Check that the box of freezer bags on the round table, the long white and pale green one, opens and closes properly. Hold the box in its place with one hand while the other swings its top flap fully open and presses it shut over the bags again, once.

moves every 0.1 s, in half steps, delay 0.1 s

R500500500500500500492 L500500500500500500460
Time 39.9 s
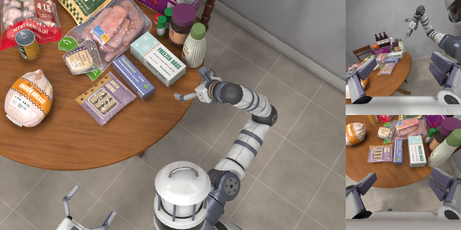C565 R541855441453573549574504567120e609867421 L469844337552507585581526448120e448864226

R501504504501500502500 L501506504504498514460
R499512510504500502500 L500514512513498534460
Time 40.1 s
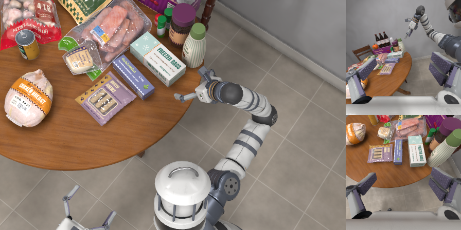C565 R541855442452573549574504567120e609867421 L469845338551508586581529449120e448864226

R497522517505498504500 L500522522520496559500
R495528522506498506500 L500528529526496579500
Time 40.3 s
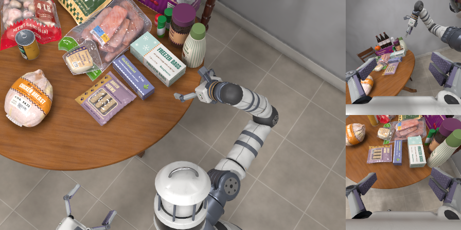C565 R541857443452572550574503567115e610868420 L470846339550510586576542451120e447864226

R493530526506498506500 L499532532526498591460
R494532528506500506500 L498534533527500595460
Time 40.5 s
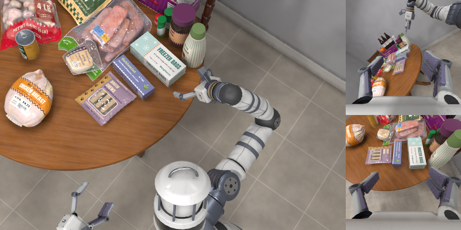C565 R541860445450570551574503567112e612870419 L470849342545516588561567457082e447863227

R493532526507500507500 L498534533523504597460
R493532526507498507500 L498534533520508599460
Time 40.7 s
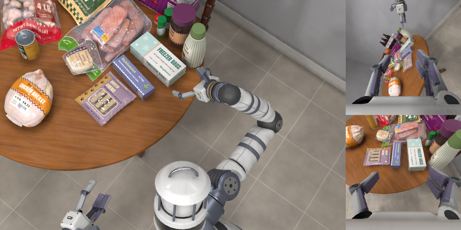C565 R540864449448567553574503568112e616874416 L469853346538523590527590465040e445861230

R494532528509498506500 L498534533517510599460e487480530
R494532528509498506500 L498534533513512597500e487478530
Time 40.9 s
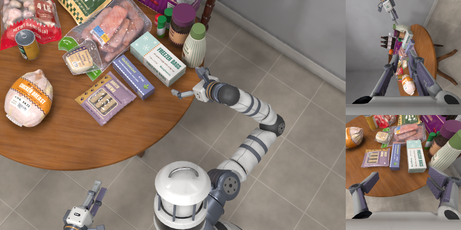C565 R539866451447565554573503568112e617875415 L469856349533528590502595470021e444859231

R496532527507500507500 L498534533511514596500e485478536
R496530527507500507500 L499534532509516597500e490470535
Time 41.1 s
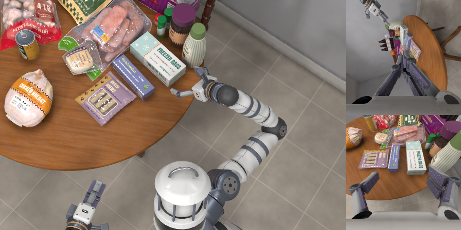C565 R538870454445562556573503569112e620878412 L469860353525535590461589476000e442856237

R496532527507500507500 L499536532504520598500e490468540
R495532525509498506500 L499534532502522597500
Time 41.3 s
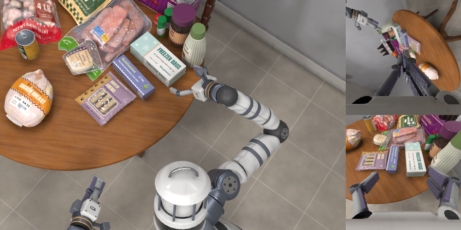C565 R538873457444559557573502569112e622880410 L469864356519541589432571482000e441853240

R498534526507498507500 L499534532499526597500e490470550
R498534526506498506500 L498534530496528596500e486480555
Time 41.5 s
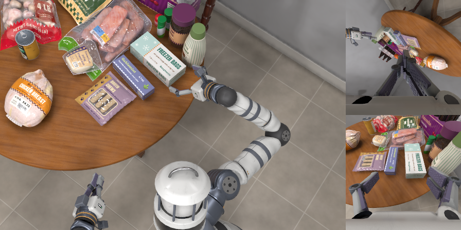C565 R537877459442557559572502569112e624882408 L469867359512546588411544489000e440850245

R500534526506500506500 L498536530492530594500e489478560
R500534526509500506500 L500536529489532593500e495470558
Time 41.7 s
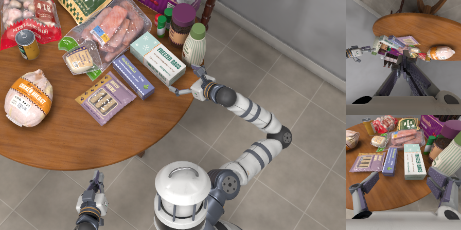C565 R537880462441554559572502570112e625883406 L468871363505551586401513499000e439848251

R500534526509500506500 L501536531487534593500e501464564
R501534523507498507500 L500536529481536591500e498474570
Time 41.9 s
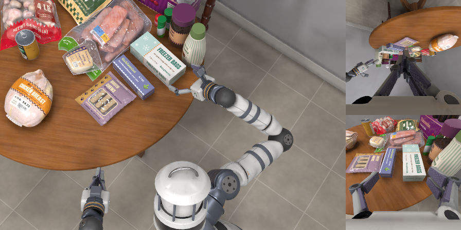C565 R537883464440552561572501570112e626884405 L469873365500554584401488508000e439847254

R502534525506500506500 L500536529479538588500e501476571
R502534525509500506500 L502536528476540588500e510470570
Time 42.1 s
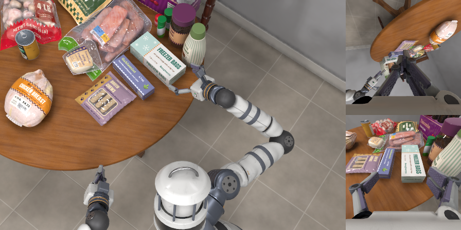C565 R537886467438549561571501570112e627885403 L468877368493559581411459522000e439844261

R504532524509500506500 L503536527472542585500e511476574
R505534523507498507500 L503538527470544585500e515480577
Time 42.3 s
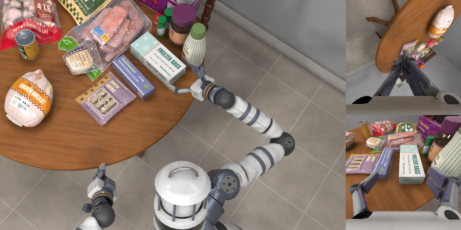C565 R537890469437546563571501570112e628886401 L469881371486562577431438538000e439841268

R504532524506498506500 L503536527467546581500e522474574
R504536524506500506500 L503538527463548579500e523482576
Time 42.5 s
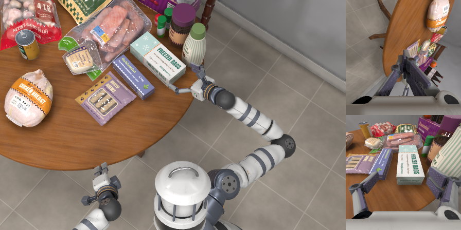C565 R538894472436542564570500571112e629887399 L469886374478566572466426558000e442838279

R505534523505500504500 L504540528460548577500e526486579
R507534522504500502500 L506546532459550572500e534484581
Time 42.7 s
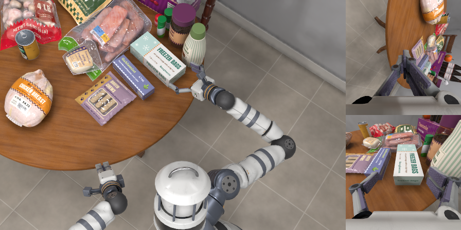C565 R538897475435540564570500571112e629888399 L469889377471569567497430571000e444837287

R506530520 L509548532467538555500e537486574
R505524516 L509548532480522532500e526500562
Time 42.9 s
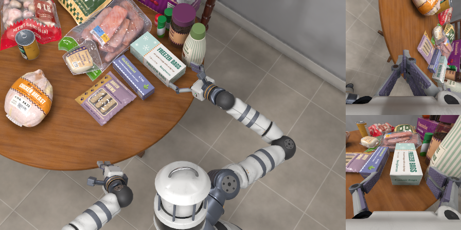C565 R539900477435539565570500571112e629888399 L470894381466570562522442578000e448835295

R504514509 L507536522492508513500e515508541
R502506503
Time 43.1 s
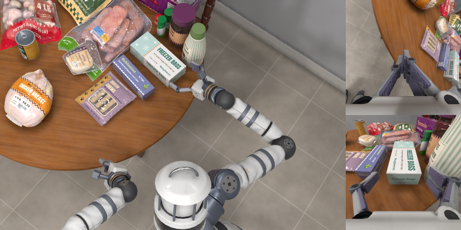C565 R539902478435539565570500571112e629888399 L471898383464571561529446579000e450836300

L501504502
hold
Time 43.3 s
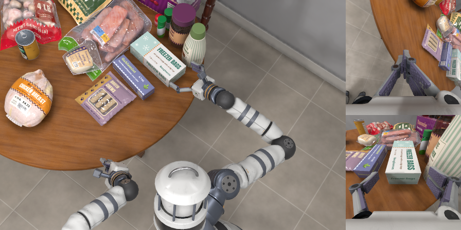C565 R539902478435539565570500571112e629888399 L471899383464571561529446579000e450836301

hold
R485522514502500503500
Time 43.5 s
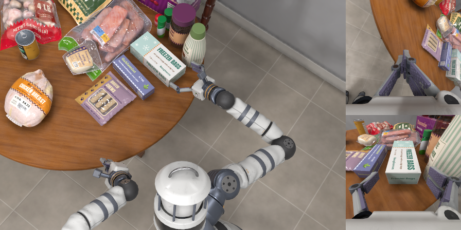C565 R539902478435539565570500571112e629888399 L471899384464571561529446579000e450836301

R471542529506500506500
R464552536506500506500
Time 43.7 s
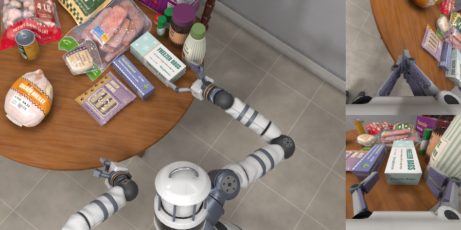C565 R538905480434538565570500571112e629888400 L471899383464571561528446579000e450836300

R466548532506500506500
R475536524
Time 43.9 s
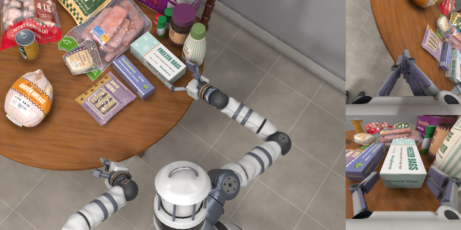C565 R533911484433535566570500571112e625890405 L471899384464571561528446579000e450836300

R484524515502500503500
R493512507
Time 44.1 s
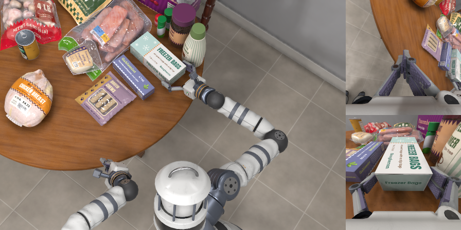C565 R531914486433533566570500571112e623891406 L471899384464571561528446579000e450836300

hold
hold
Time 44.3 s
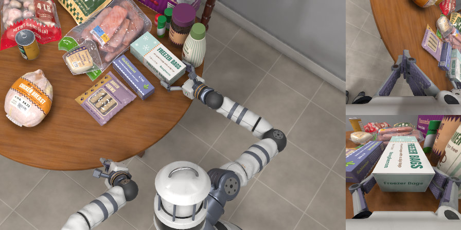C565 R531915486433533566570500571112e623892406 L471899384464571561528446579000e450836300

R500500500500500500481
hold
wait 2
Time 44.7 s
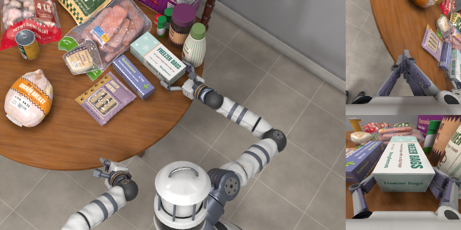C565 R531915486433533566570500571112e623892406 L471899384464571561528446579000e450836300

hold
hold
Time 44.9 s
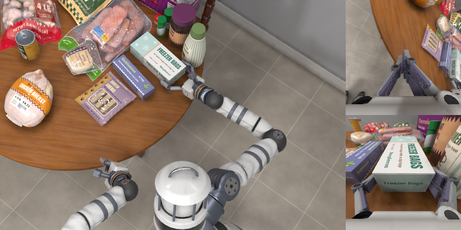C565 R531915486433533566570500571100e623892406 L471899384464571561528446579000e450836300

R502498499
R505484497
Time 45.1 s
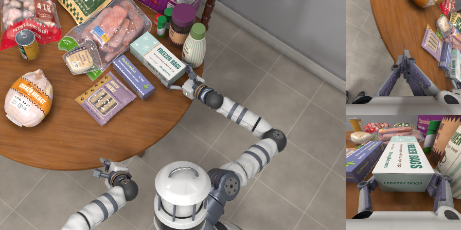C565 R531914486433533566570500571096e623892406 L471899384464571561528446579000e450836300

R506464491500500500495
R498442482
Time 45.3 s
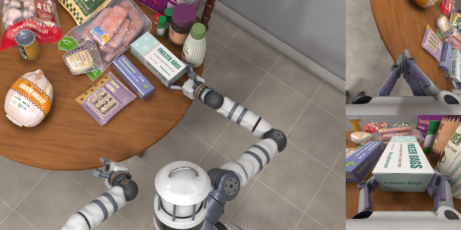C565 R532913486433533566570500571096e624890406 L471899384464571561528446579000e450836300

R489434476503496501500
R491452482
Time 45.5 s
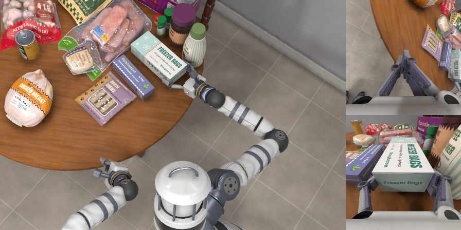C565 R531907484433534566570500571097e624889405 L471899384464571561528446579000e450836300

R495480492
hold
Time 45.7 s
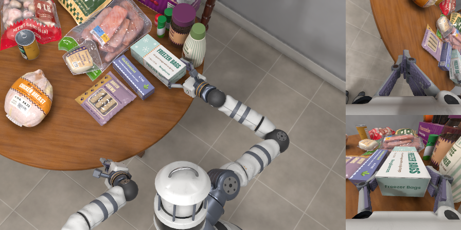C565 R530902482432533565569500572098e624889405 L471899384464571561528446579000e450836300

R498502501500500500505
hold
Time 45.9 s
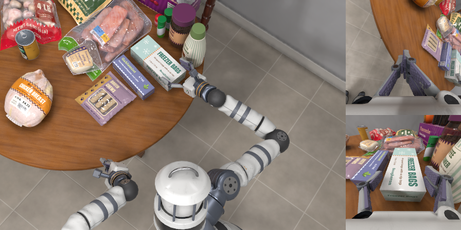C565 R530903482432533565569500572098e624889405 L471899384464571561528446579000e450836300

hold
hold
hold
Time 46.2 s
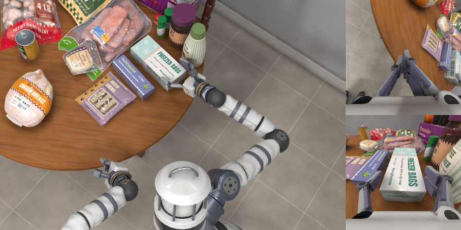C565 R530903482432533565569500572098e624889405 L471899384464571561528446579000e450836300

hold
R500500500500500500518
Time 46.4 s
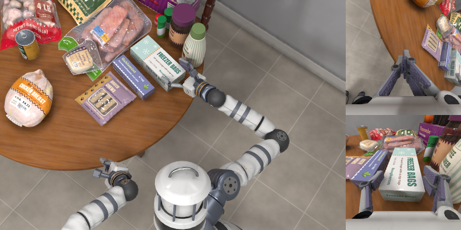C565 R530903482432533565569500572093e624889405 L471899384464571561528446579000e450836300

hold
hold
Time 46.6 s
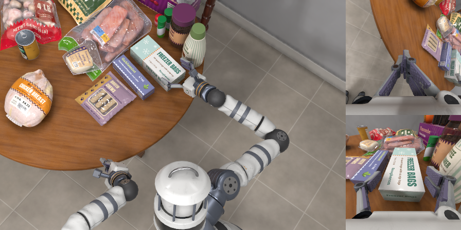C565 R530903482432533565569500572112e624889405 L471899384464571561528446579000e450836300

hold
R502512499
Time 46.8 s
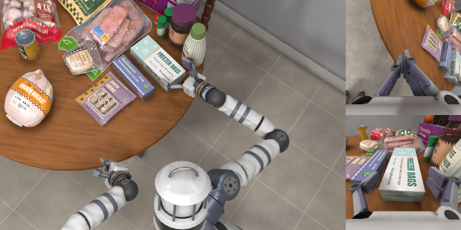C565 R530903482432533565569500572111e624889405 L471899384464571561528446579000e450836300

R502532499498504501500
R503546498e499514496
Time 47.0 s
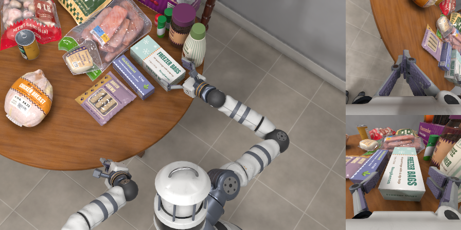C565 R530904482432533566569500572111e624889405 L471899384464571561528446579000e450836300

R502548496501504502500e500518493
R502542496
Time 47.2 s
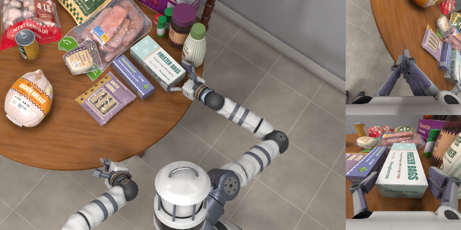C565 R531911482433533567571500571111e624892404 L471899384464571561528446579000e450836300

R501528497500502500500
R502518499
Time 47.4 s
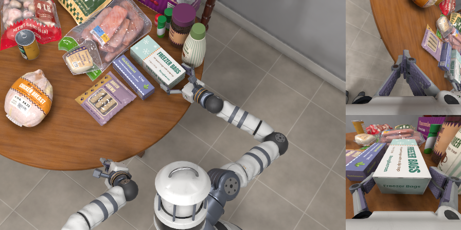C565 R531913481433532567571500570111e624893404 L471899384464571561528446579000e450836300

hold
hold
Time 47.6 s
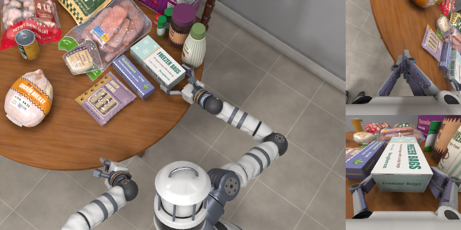C565 R531914481434533568572500570111e624894404 L471899384464571561528446579000e450836300

hold
R500500500500500500481
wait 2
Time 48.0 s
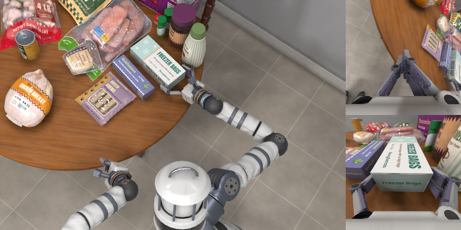C565 R531914481434533568572500570111e624894404 L471899384464571561528446579000e450836300

hold
hold
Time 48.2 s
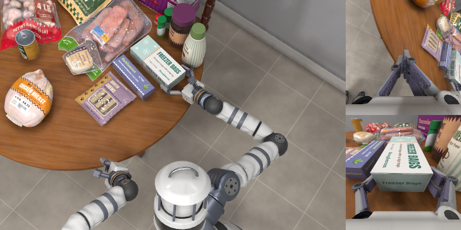C565 R531914481434533568571500570098e624894404 L471899384464571561528446579000e450836300

hold
R501492497
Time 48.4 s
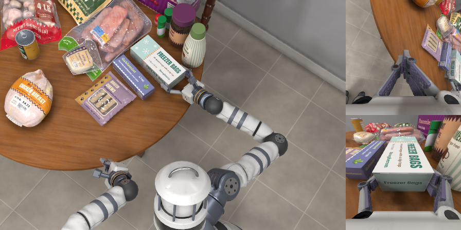C565 R531914481434533568571500570096e624894404 L471899384464571561528446579000e450836300

R504476495500502500495
R501454487500500500500
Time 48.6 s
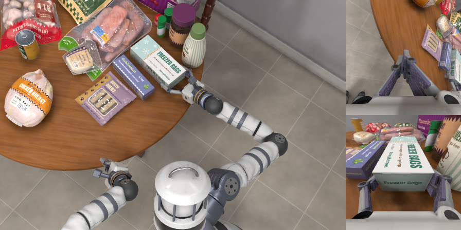C565 R531914481434533567572500570096e624894403 L471899384464571561528446579000e450836300

R493434478501496502500
R490440478
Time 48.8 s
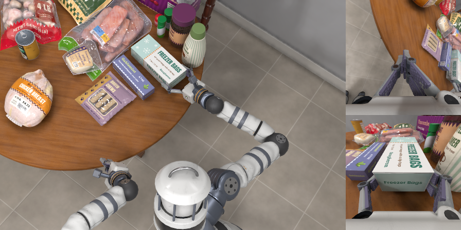C565 R531909479434534567572500570096e625891403 L471899384464571561528446579000e450836300

R492466488
R498488497
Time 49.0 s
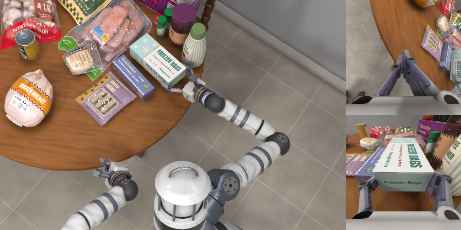C565 R530903477434534567571500571096e626891403 L471899384464571561528446579000e450836300

hold
hold
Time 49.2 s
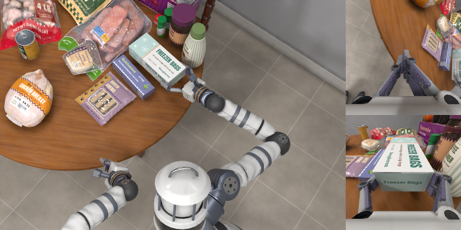C565 R530903477433533567571500571096e626891403 L471899384464571561528446579000e450836300

hold
hold
R487482484503494501500
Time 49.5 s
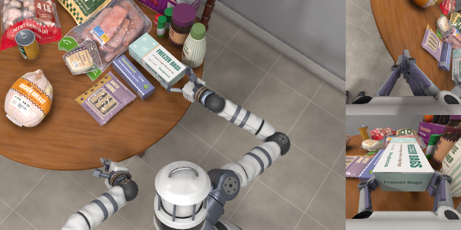C565 R530903477433533567571500571096e626891403 L471899384464571561528446579000e450836300

R473464463503486501500
R454454437501478502500
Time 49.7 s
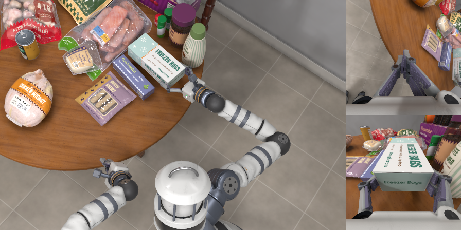C565 R528899474431533564568500574096e626890404 L471899384464571561528446579000e450836300

R443458420501470502500
R435464409501464502500
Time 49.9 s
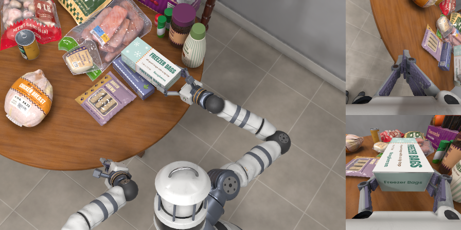C565 R522895466425533557560500580096e625888404 L471899384464571561528446579000e450836300

R432472404501462502500
R432482404501462502500
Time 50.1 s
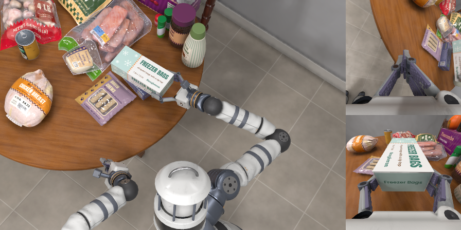C565 R517893459420533549552500585096e625888405 L471899384464571561528446579000e450836300

R431490402501460502500
R430500400499460503500
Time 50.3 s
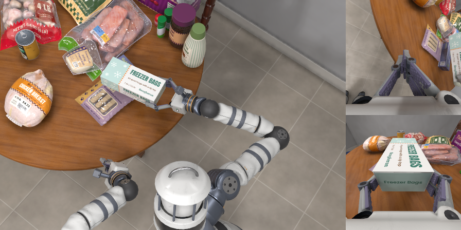C565 R510891449414533539541500591096e624886407 L471899384464571561528446579000e450836300

R431506402499460503500
R433514403501462502500
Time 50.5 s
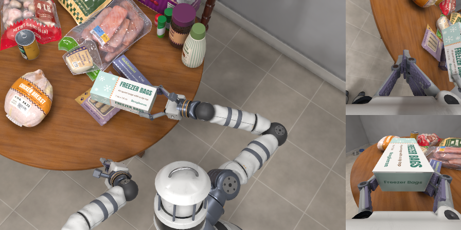C565 R501892437408533523524500597096e620883412 L471899384464571561528446579000e450836300

R435522404500462500500
R435534404498464501500
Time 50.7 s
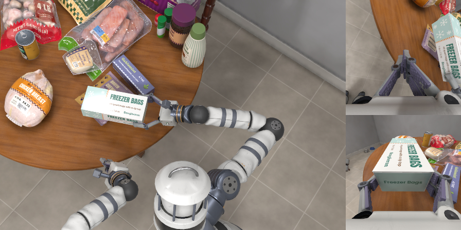C565 R495894427406533511512500599096e616880416 L471899384464571561528446579000e450836300

R439544411498468501500
R450558428501476502500
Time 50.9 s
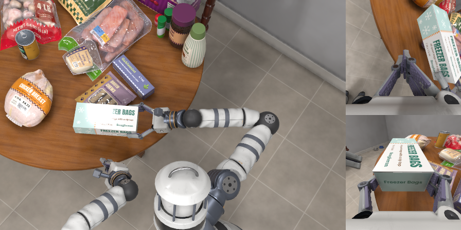C565 R488898418406533500500500600096e610877420 L471899384464571561528446579000e450836300

R463570443501482502500
R476570460498488501500 L500514507
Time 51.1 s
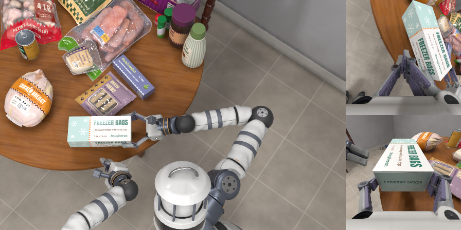C565 R484905413405532495494499600096e605875423 L471899384464571561528446579000e450836300

R489558476 L499532520
R496542491 L499542527
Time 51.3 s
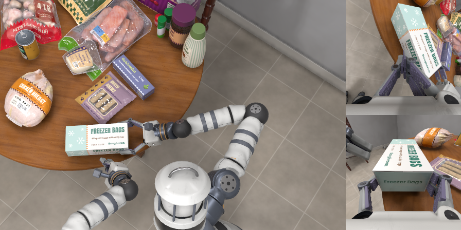C565 R483910410406532492492500600096e603875424 L471901384464571561528446579000e450836301

R501528497500498500500 L498536523
R502520499 L500522514
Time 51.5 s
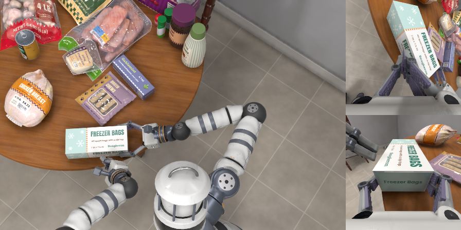C565 R483913410405531492492500600096e601875425 L471905387464571561528446579000e450839304

L499510506
hold
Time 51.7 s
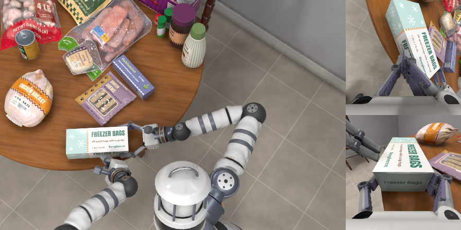C565 R483914410406532491491500600096e601876425 L471907389464571561528446579000e450840306

L500500500
hold
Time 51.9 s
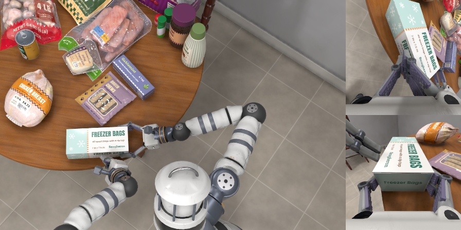C565 R483914410406532491491500600096e601876425 L471907389464571561528446579000e450840306

R497502499
hold
L498500511500502500500
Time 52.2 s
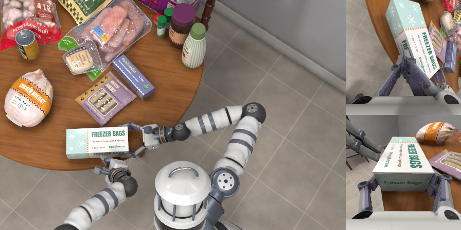C565 R483914410406532491491500600096e601876425 L471907389464571561528446579000e450840306

L496498527
L495494529500502500500e502508511
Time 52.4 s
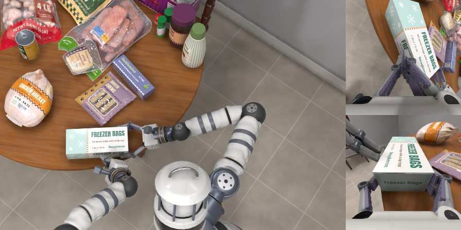C565 R483914410406532491491500600096e601876425 L470907390464571561529446579000e451841307

L498488516
L500480507
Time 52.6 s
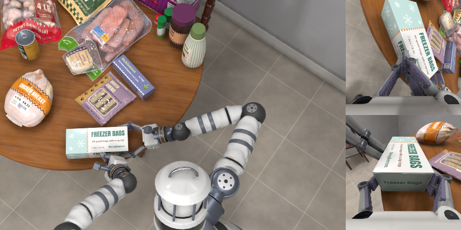C565 R483914410406532492492500600096e601876425 L470907392465571561529446579000e451841308

L499474506
L499466510
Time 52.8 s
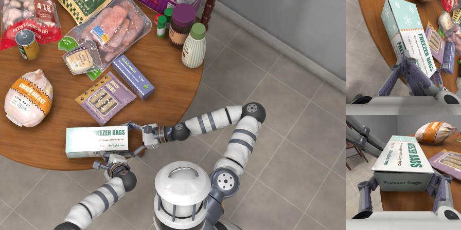C565 R483914410406532493492500600096e601876425 L470904393465571561529446579000e451840307

L499458513
L499452520
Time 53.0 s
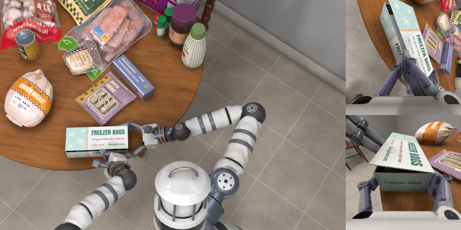C565 R483914410406532493492501600096e601876425 L470901394465571561529446579000e452838307

L498450526e509486499
L496448538e514492510
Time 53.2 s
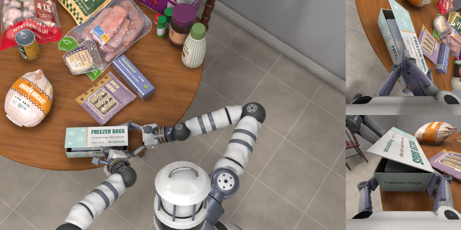C565 R483914410406532493492500600096e601876425 L470896395465571561529446579000e453836307

L496448548e519496521
L495458561
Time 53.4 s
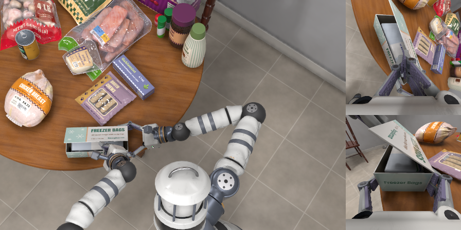C565 R483914410406532493492500600096e601876425 L469890399465571561529446579000e455836309

L493472569
L495488573
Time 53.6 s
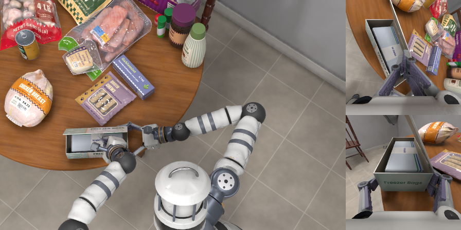C565 R483914410406532492491500600096e601876426 L469887404465571561529446579000e457836310

L495502573
L495516565
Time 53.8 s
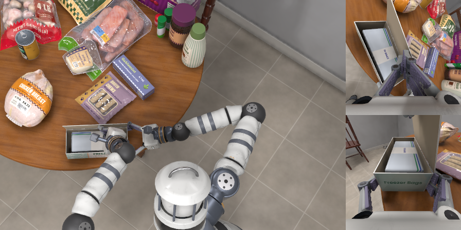C565 R483914410406532492491500600096e601876426 L468886413465571561529447579000e462839318

L495520558
L496522553
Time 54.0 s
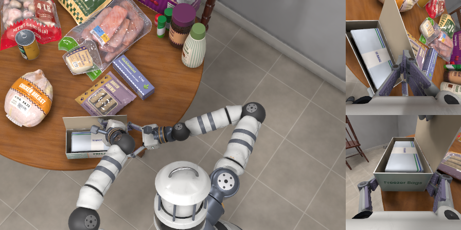C565 R483914410406532492491500600096e601876426 L468888419465571561529447579000e465842322

L496524548
L496524541
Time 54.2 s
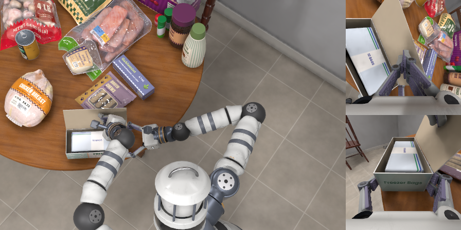C565 R483914410406532492491500600096e601876426 L467890425465571561529446579000e467845326

L496518531
L499514520e507524514
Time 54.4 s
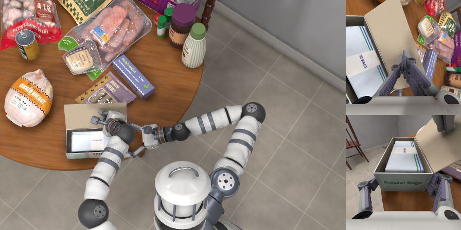C565 R483914410406532492491500600096e601876426 L467892428465571561529446579000e469847329

L499510513
L501506509
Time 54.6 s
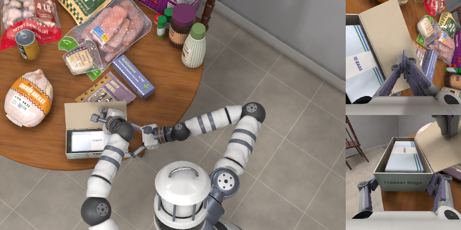C565 R483914410406532492491500600096e601876426 L467894430465571561529446579000e470850330

L501502504
hold
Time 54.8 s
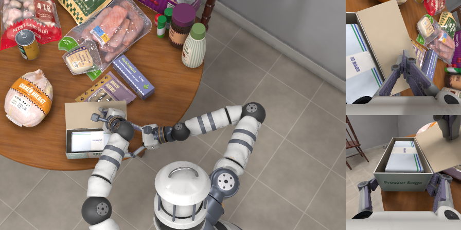C565 R483914410406532492491500600096e601876426 L467894431465571561529446579000e470850330

L498502501
hold
L499500498
L499494491
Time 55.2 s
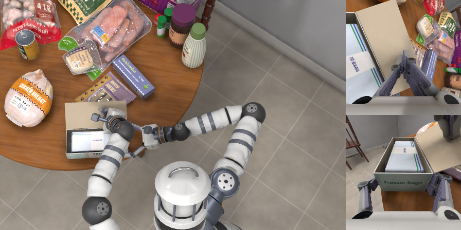C565 R483914410406532492491500600096e601876426 L467894431465571562529446579000e470850330

L501486480
L503478465
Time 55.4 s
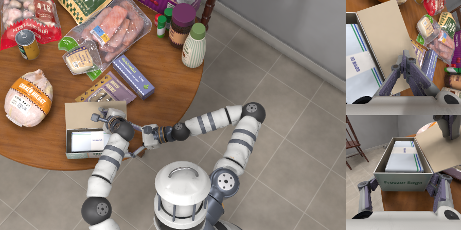C565 R483914410406532492491500600096e601876425 L467893430465571562529446579000e469848329

L504474452
L505476442
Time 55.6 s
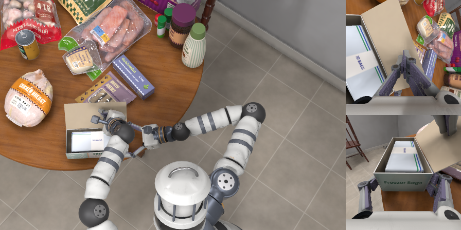C565 R483914410406532491491500600096e601876425 L467891426465570562529446579000e466844325

L505482435
L505494427e464470449
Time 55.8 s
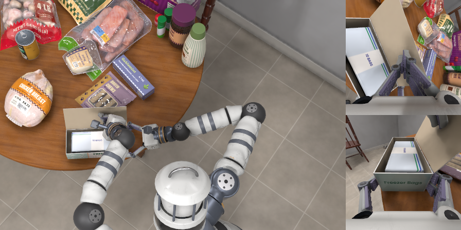C565 R483914410406532491491500600096e601876425 L468888420465570562529445578000e463840320

L504506423e463480450
L505522420
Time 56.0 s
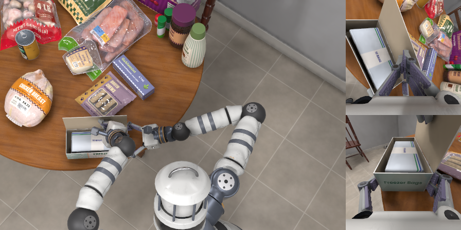C565 R483914410406532491491500600096e601876425 L468888412465570562530445578000e459838315

L505534425
L506540436
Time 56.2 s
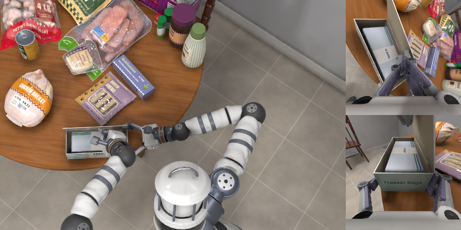C565 R483914410406532491491500600096e601876425 L469890404465570562530445578000e456836310

L504536447
L503518450
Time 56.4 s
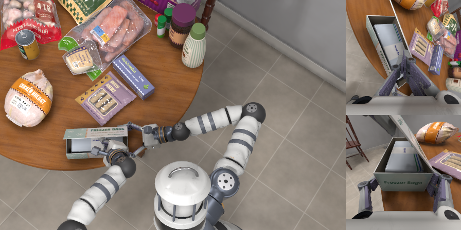C565 R483914410406532491491500600096e601876425 L470894398465570562530445578000e454836307

L502494453
L501472473e493486476
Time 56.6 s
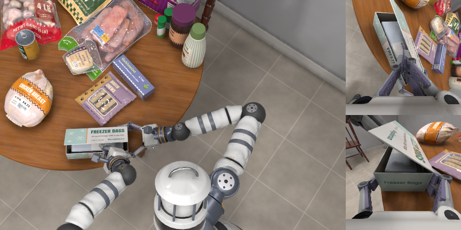C565 R483914410406532491491500600096e601876425 L470895393465570562529445578000e452835304

L500464500e501490490
L498476530
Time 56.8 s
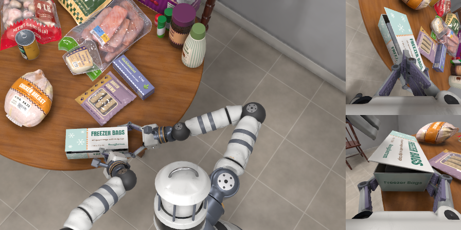C565 R483914410406532491491500600096e601876425 L470892391465570562529445578000e452834302

L496496545
L496528538
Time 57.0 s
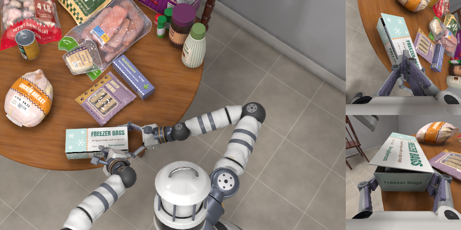C565 R483914410406532491491500600096e601876426 L470890394465571562529446579000e454834305

L498552518
L499554506
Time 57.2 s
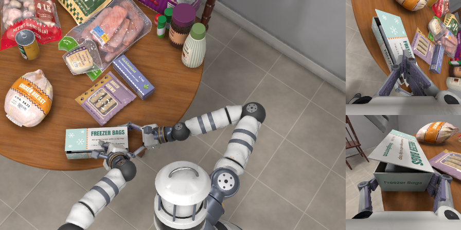C565 R483914410406532491491500600096e601876425 L469893398465571561529446579000e454836308

L500542500e493522512
L502526499e493518507
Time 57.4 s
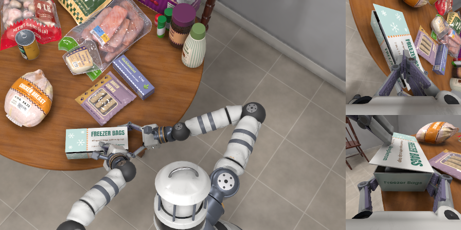C565 R483914410406532491491500600096e601876425 L469899398465571561529446579000e454838309

L500516500
hold
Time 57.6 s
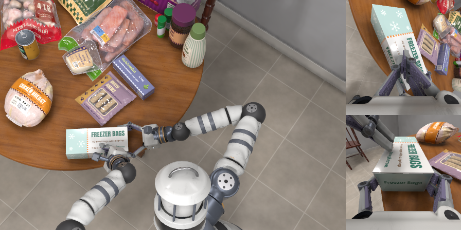C565 R483914410406532491491500600096e601876425 L470901398465570562529446579000e453840310

hold
L502486496
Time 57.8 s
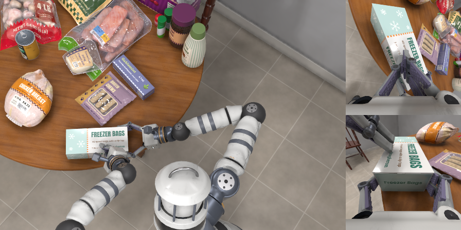C565 R483914410406532491491500600096e601876426 L469901398465570562529446579000e453840310

R500498500 L505466489499500498540
R501476502 L508446476500500500540
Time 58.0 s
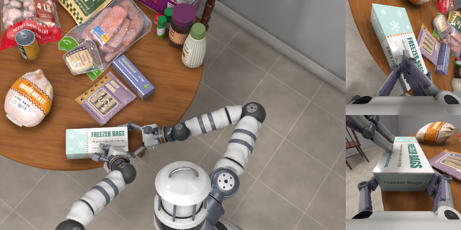C565 R483914410406532491491500600096e601876425 L470899398465571562529446579000e453838308

R503450508502502499500 L510440465500500500540e500468464
R513430523501506502500 L513442458500500500540e491482465
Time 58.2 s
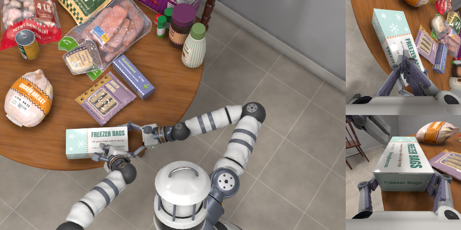C565 R483912410406533491491500600096e602874425 L471894395465570562529446579000e454834305

R523428535499508503500 L515448457500500500540e486492468
R536434551499514503500 L516450456498500501540e486496471
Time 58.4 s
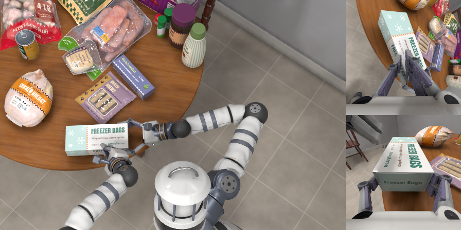C565 R484907411406534493493500600096e603874424 L472889392465570562529445579020e453834303

R548442569499520503500 L516448451e485498469
R555452584499526503500e555530459 L515452454e487500473
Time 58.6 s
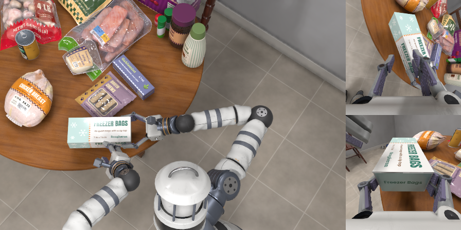C565 R488899418406534499498500600096e611878419 L474883386465570562530446579060e451833298

R559462593499530503500 L514460462e488504482
R561476596501534502500 L508474476e490508492
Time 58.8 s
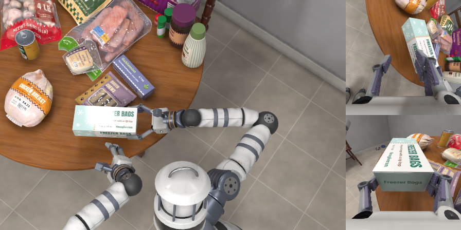C565 R494895426406534507507500600096e616881415 L475878381465570562530446579060e449833296

R561482596502536503500
R562490598501536502500
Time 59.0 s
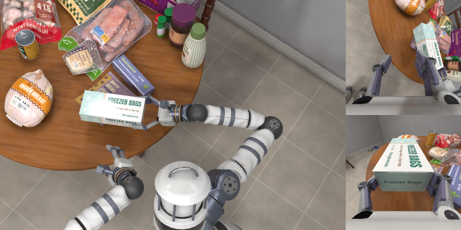C565 R500892435408534518519500598096e620883412 L476875379465570562530446579060e449834295

R562494598501536502500
R565500599501534502500
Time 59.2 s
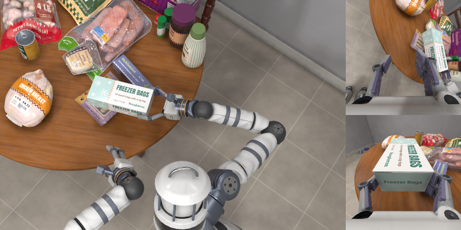C565 R506892445410534529530500595096e622885409 L476875379465571562530446579060e449834295

R564506597501534502500
R564512597501536502500
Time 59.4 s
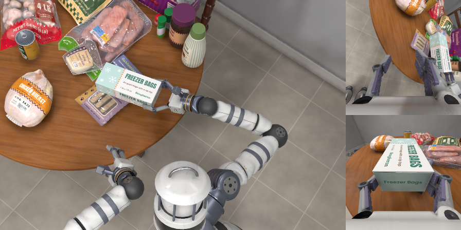C565 R512892454414533539541500591096e623887407 L476876379465571561530446579060e449834296

R563520595501536502500
R563528592501534502500
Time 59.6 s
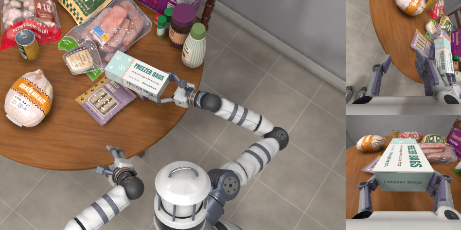C565 R518894464419533549552500586096e624888406 L476876379465571561530446579060e449834296

R562540591501530502500
R554554579503526501500
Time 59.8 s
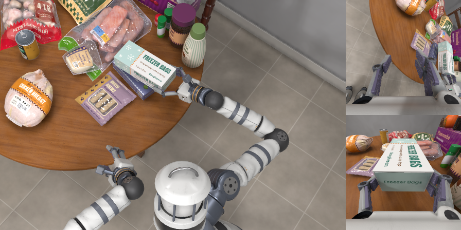C565 R524897473425533557560500580096e624890405 L476875379465571561530446579060e449834296

R547572567502520499500
R531572547502514499500
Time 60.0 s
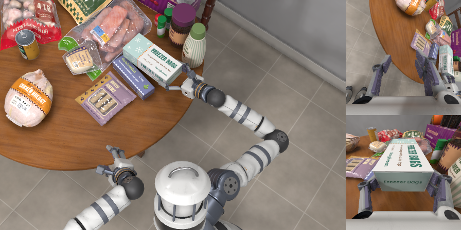C565 R529903480430533563567500575096e624891405 L476875379465571561530446579060e449834295

R513558527
R500538512
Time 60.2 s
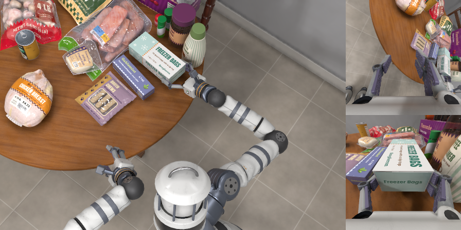C565 R531910485432533565569500572096e623893405 L476876379465571561530446579060e449834295

R499524506
R501516504499500498500
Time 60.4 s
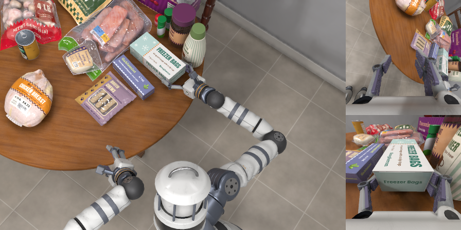C565 R531913485432532566570500572096e623894405 L476875379465571561530446579060e449834296

R499508503
hold
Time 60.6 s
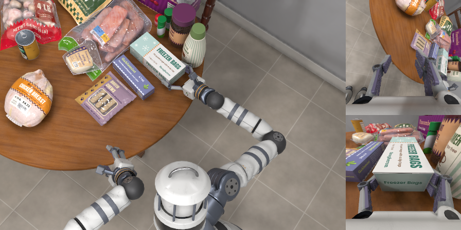C565 R531914486432532566569500572096e623894406 L476875379465571561530446579060e449834296

hold
R500504500499500498516
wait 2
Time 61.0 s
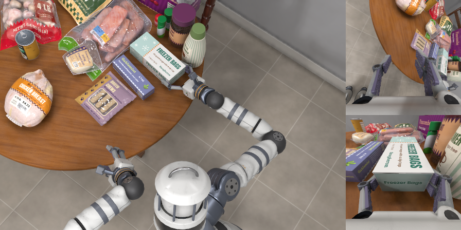C565 R531914486432532566569500572096e623894406 L476876379465571561530446579060e449834296

hold
hold
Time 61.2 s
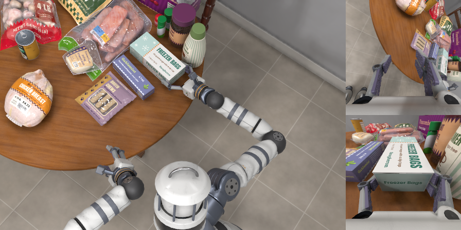C565 R531915486432533566569500572106e623894406 L476876379465571561530446579060e449834296

hold
R500498500
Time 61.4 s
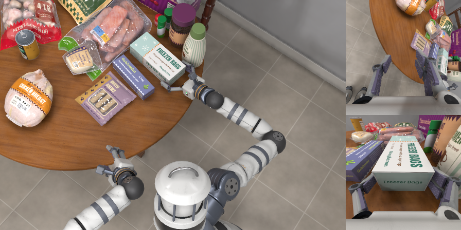C565 R531915486432533566569500572112e623894406 L476876379465571561530446579060e449834296

R505490497
R511478488497500499500
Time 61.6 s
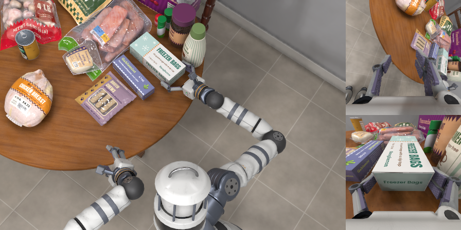C565 R531915486432533566569500572112e623894406 L476876379465571561530446579060e449834296

R525456476496502498500
R536436464494500494500
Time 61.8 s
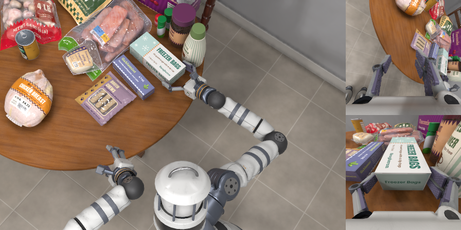C565 R534910484433534566570500572112e625892403 L476876379465571561530446579060e449834296

R545420456493500493500e533476464
R546416453493500493500
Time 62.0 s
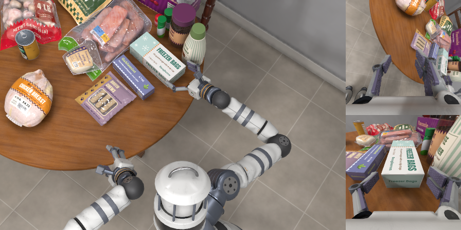C565 R537905480433537565570500572112e627892402 L476876379465571561530446579060e449834296

R541422456495500492500
R533436464496498493500
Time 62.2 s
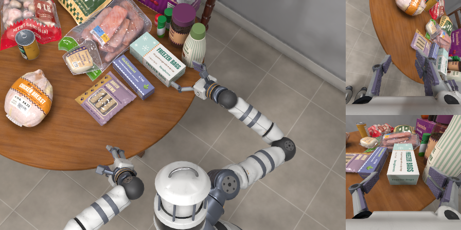C565 R543895475435541564570500571112e631889397 L476876379465571561530446579060e449834296

R522462478
hold
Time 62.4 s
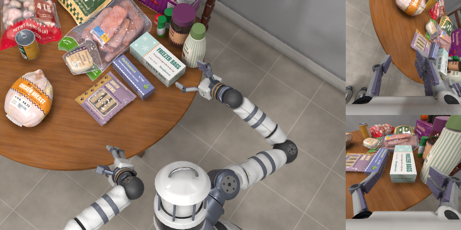C565 R545890472435542563570500572112e631889395 L476875379465571561530446579060e449834296

hold
hold
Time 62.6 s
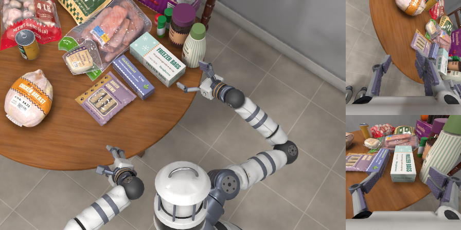C565 R545890472435542563570500572112e631889395 L476876379465571561530446579060e449834296

hold
hold
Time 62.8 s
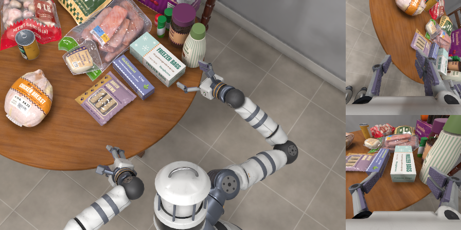C565 R545890472435542563570500572112e631889395 L476875379465571561530446579060e449834296

hold
hold
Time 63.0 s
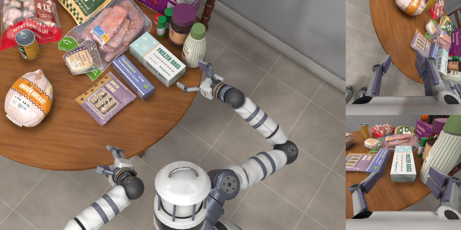C565 R545890472435542563570500572112e631889395 L476876379465571561530446579060e449834296

hold
hold
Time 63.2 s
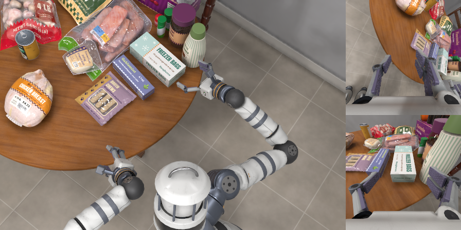C565 R545890472435542563570500572112e631889395 L476875379465571561530446579060e449834296

done
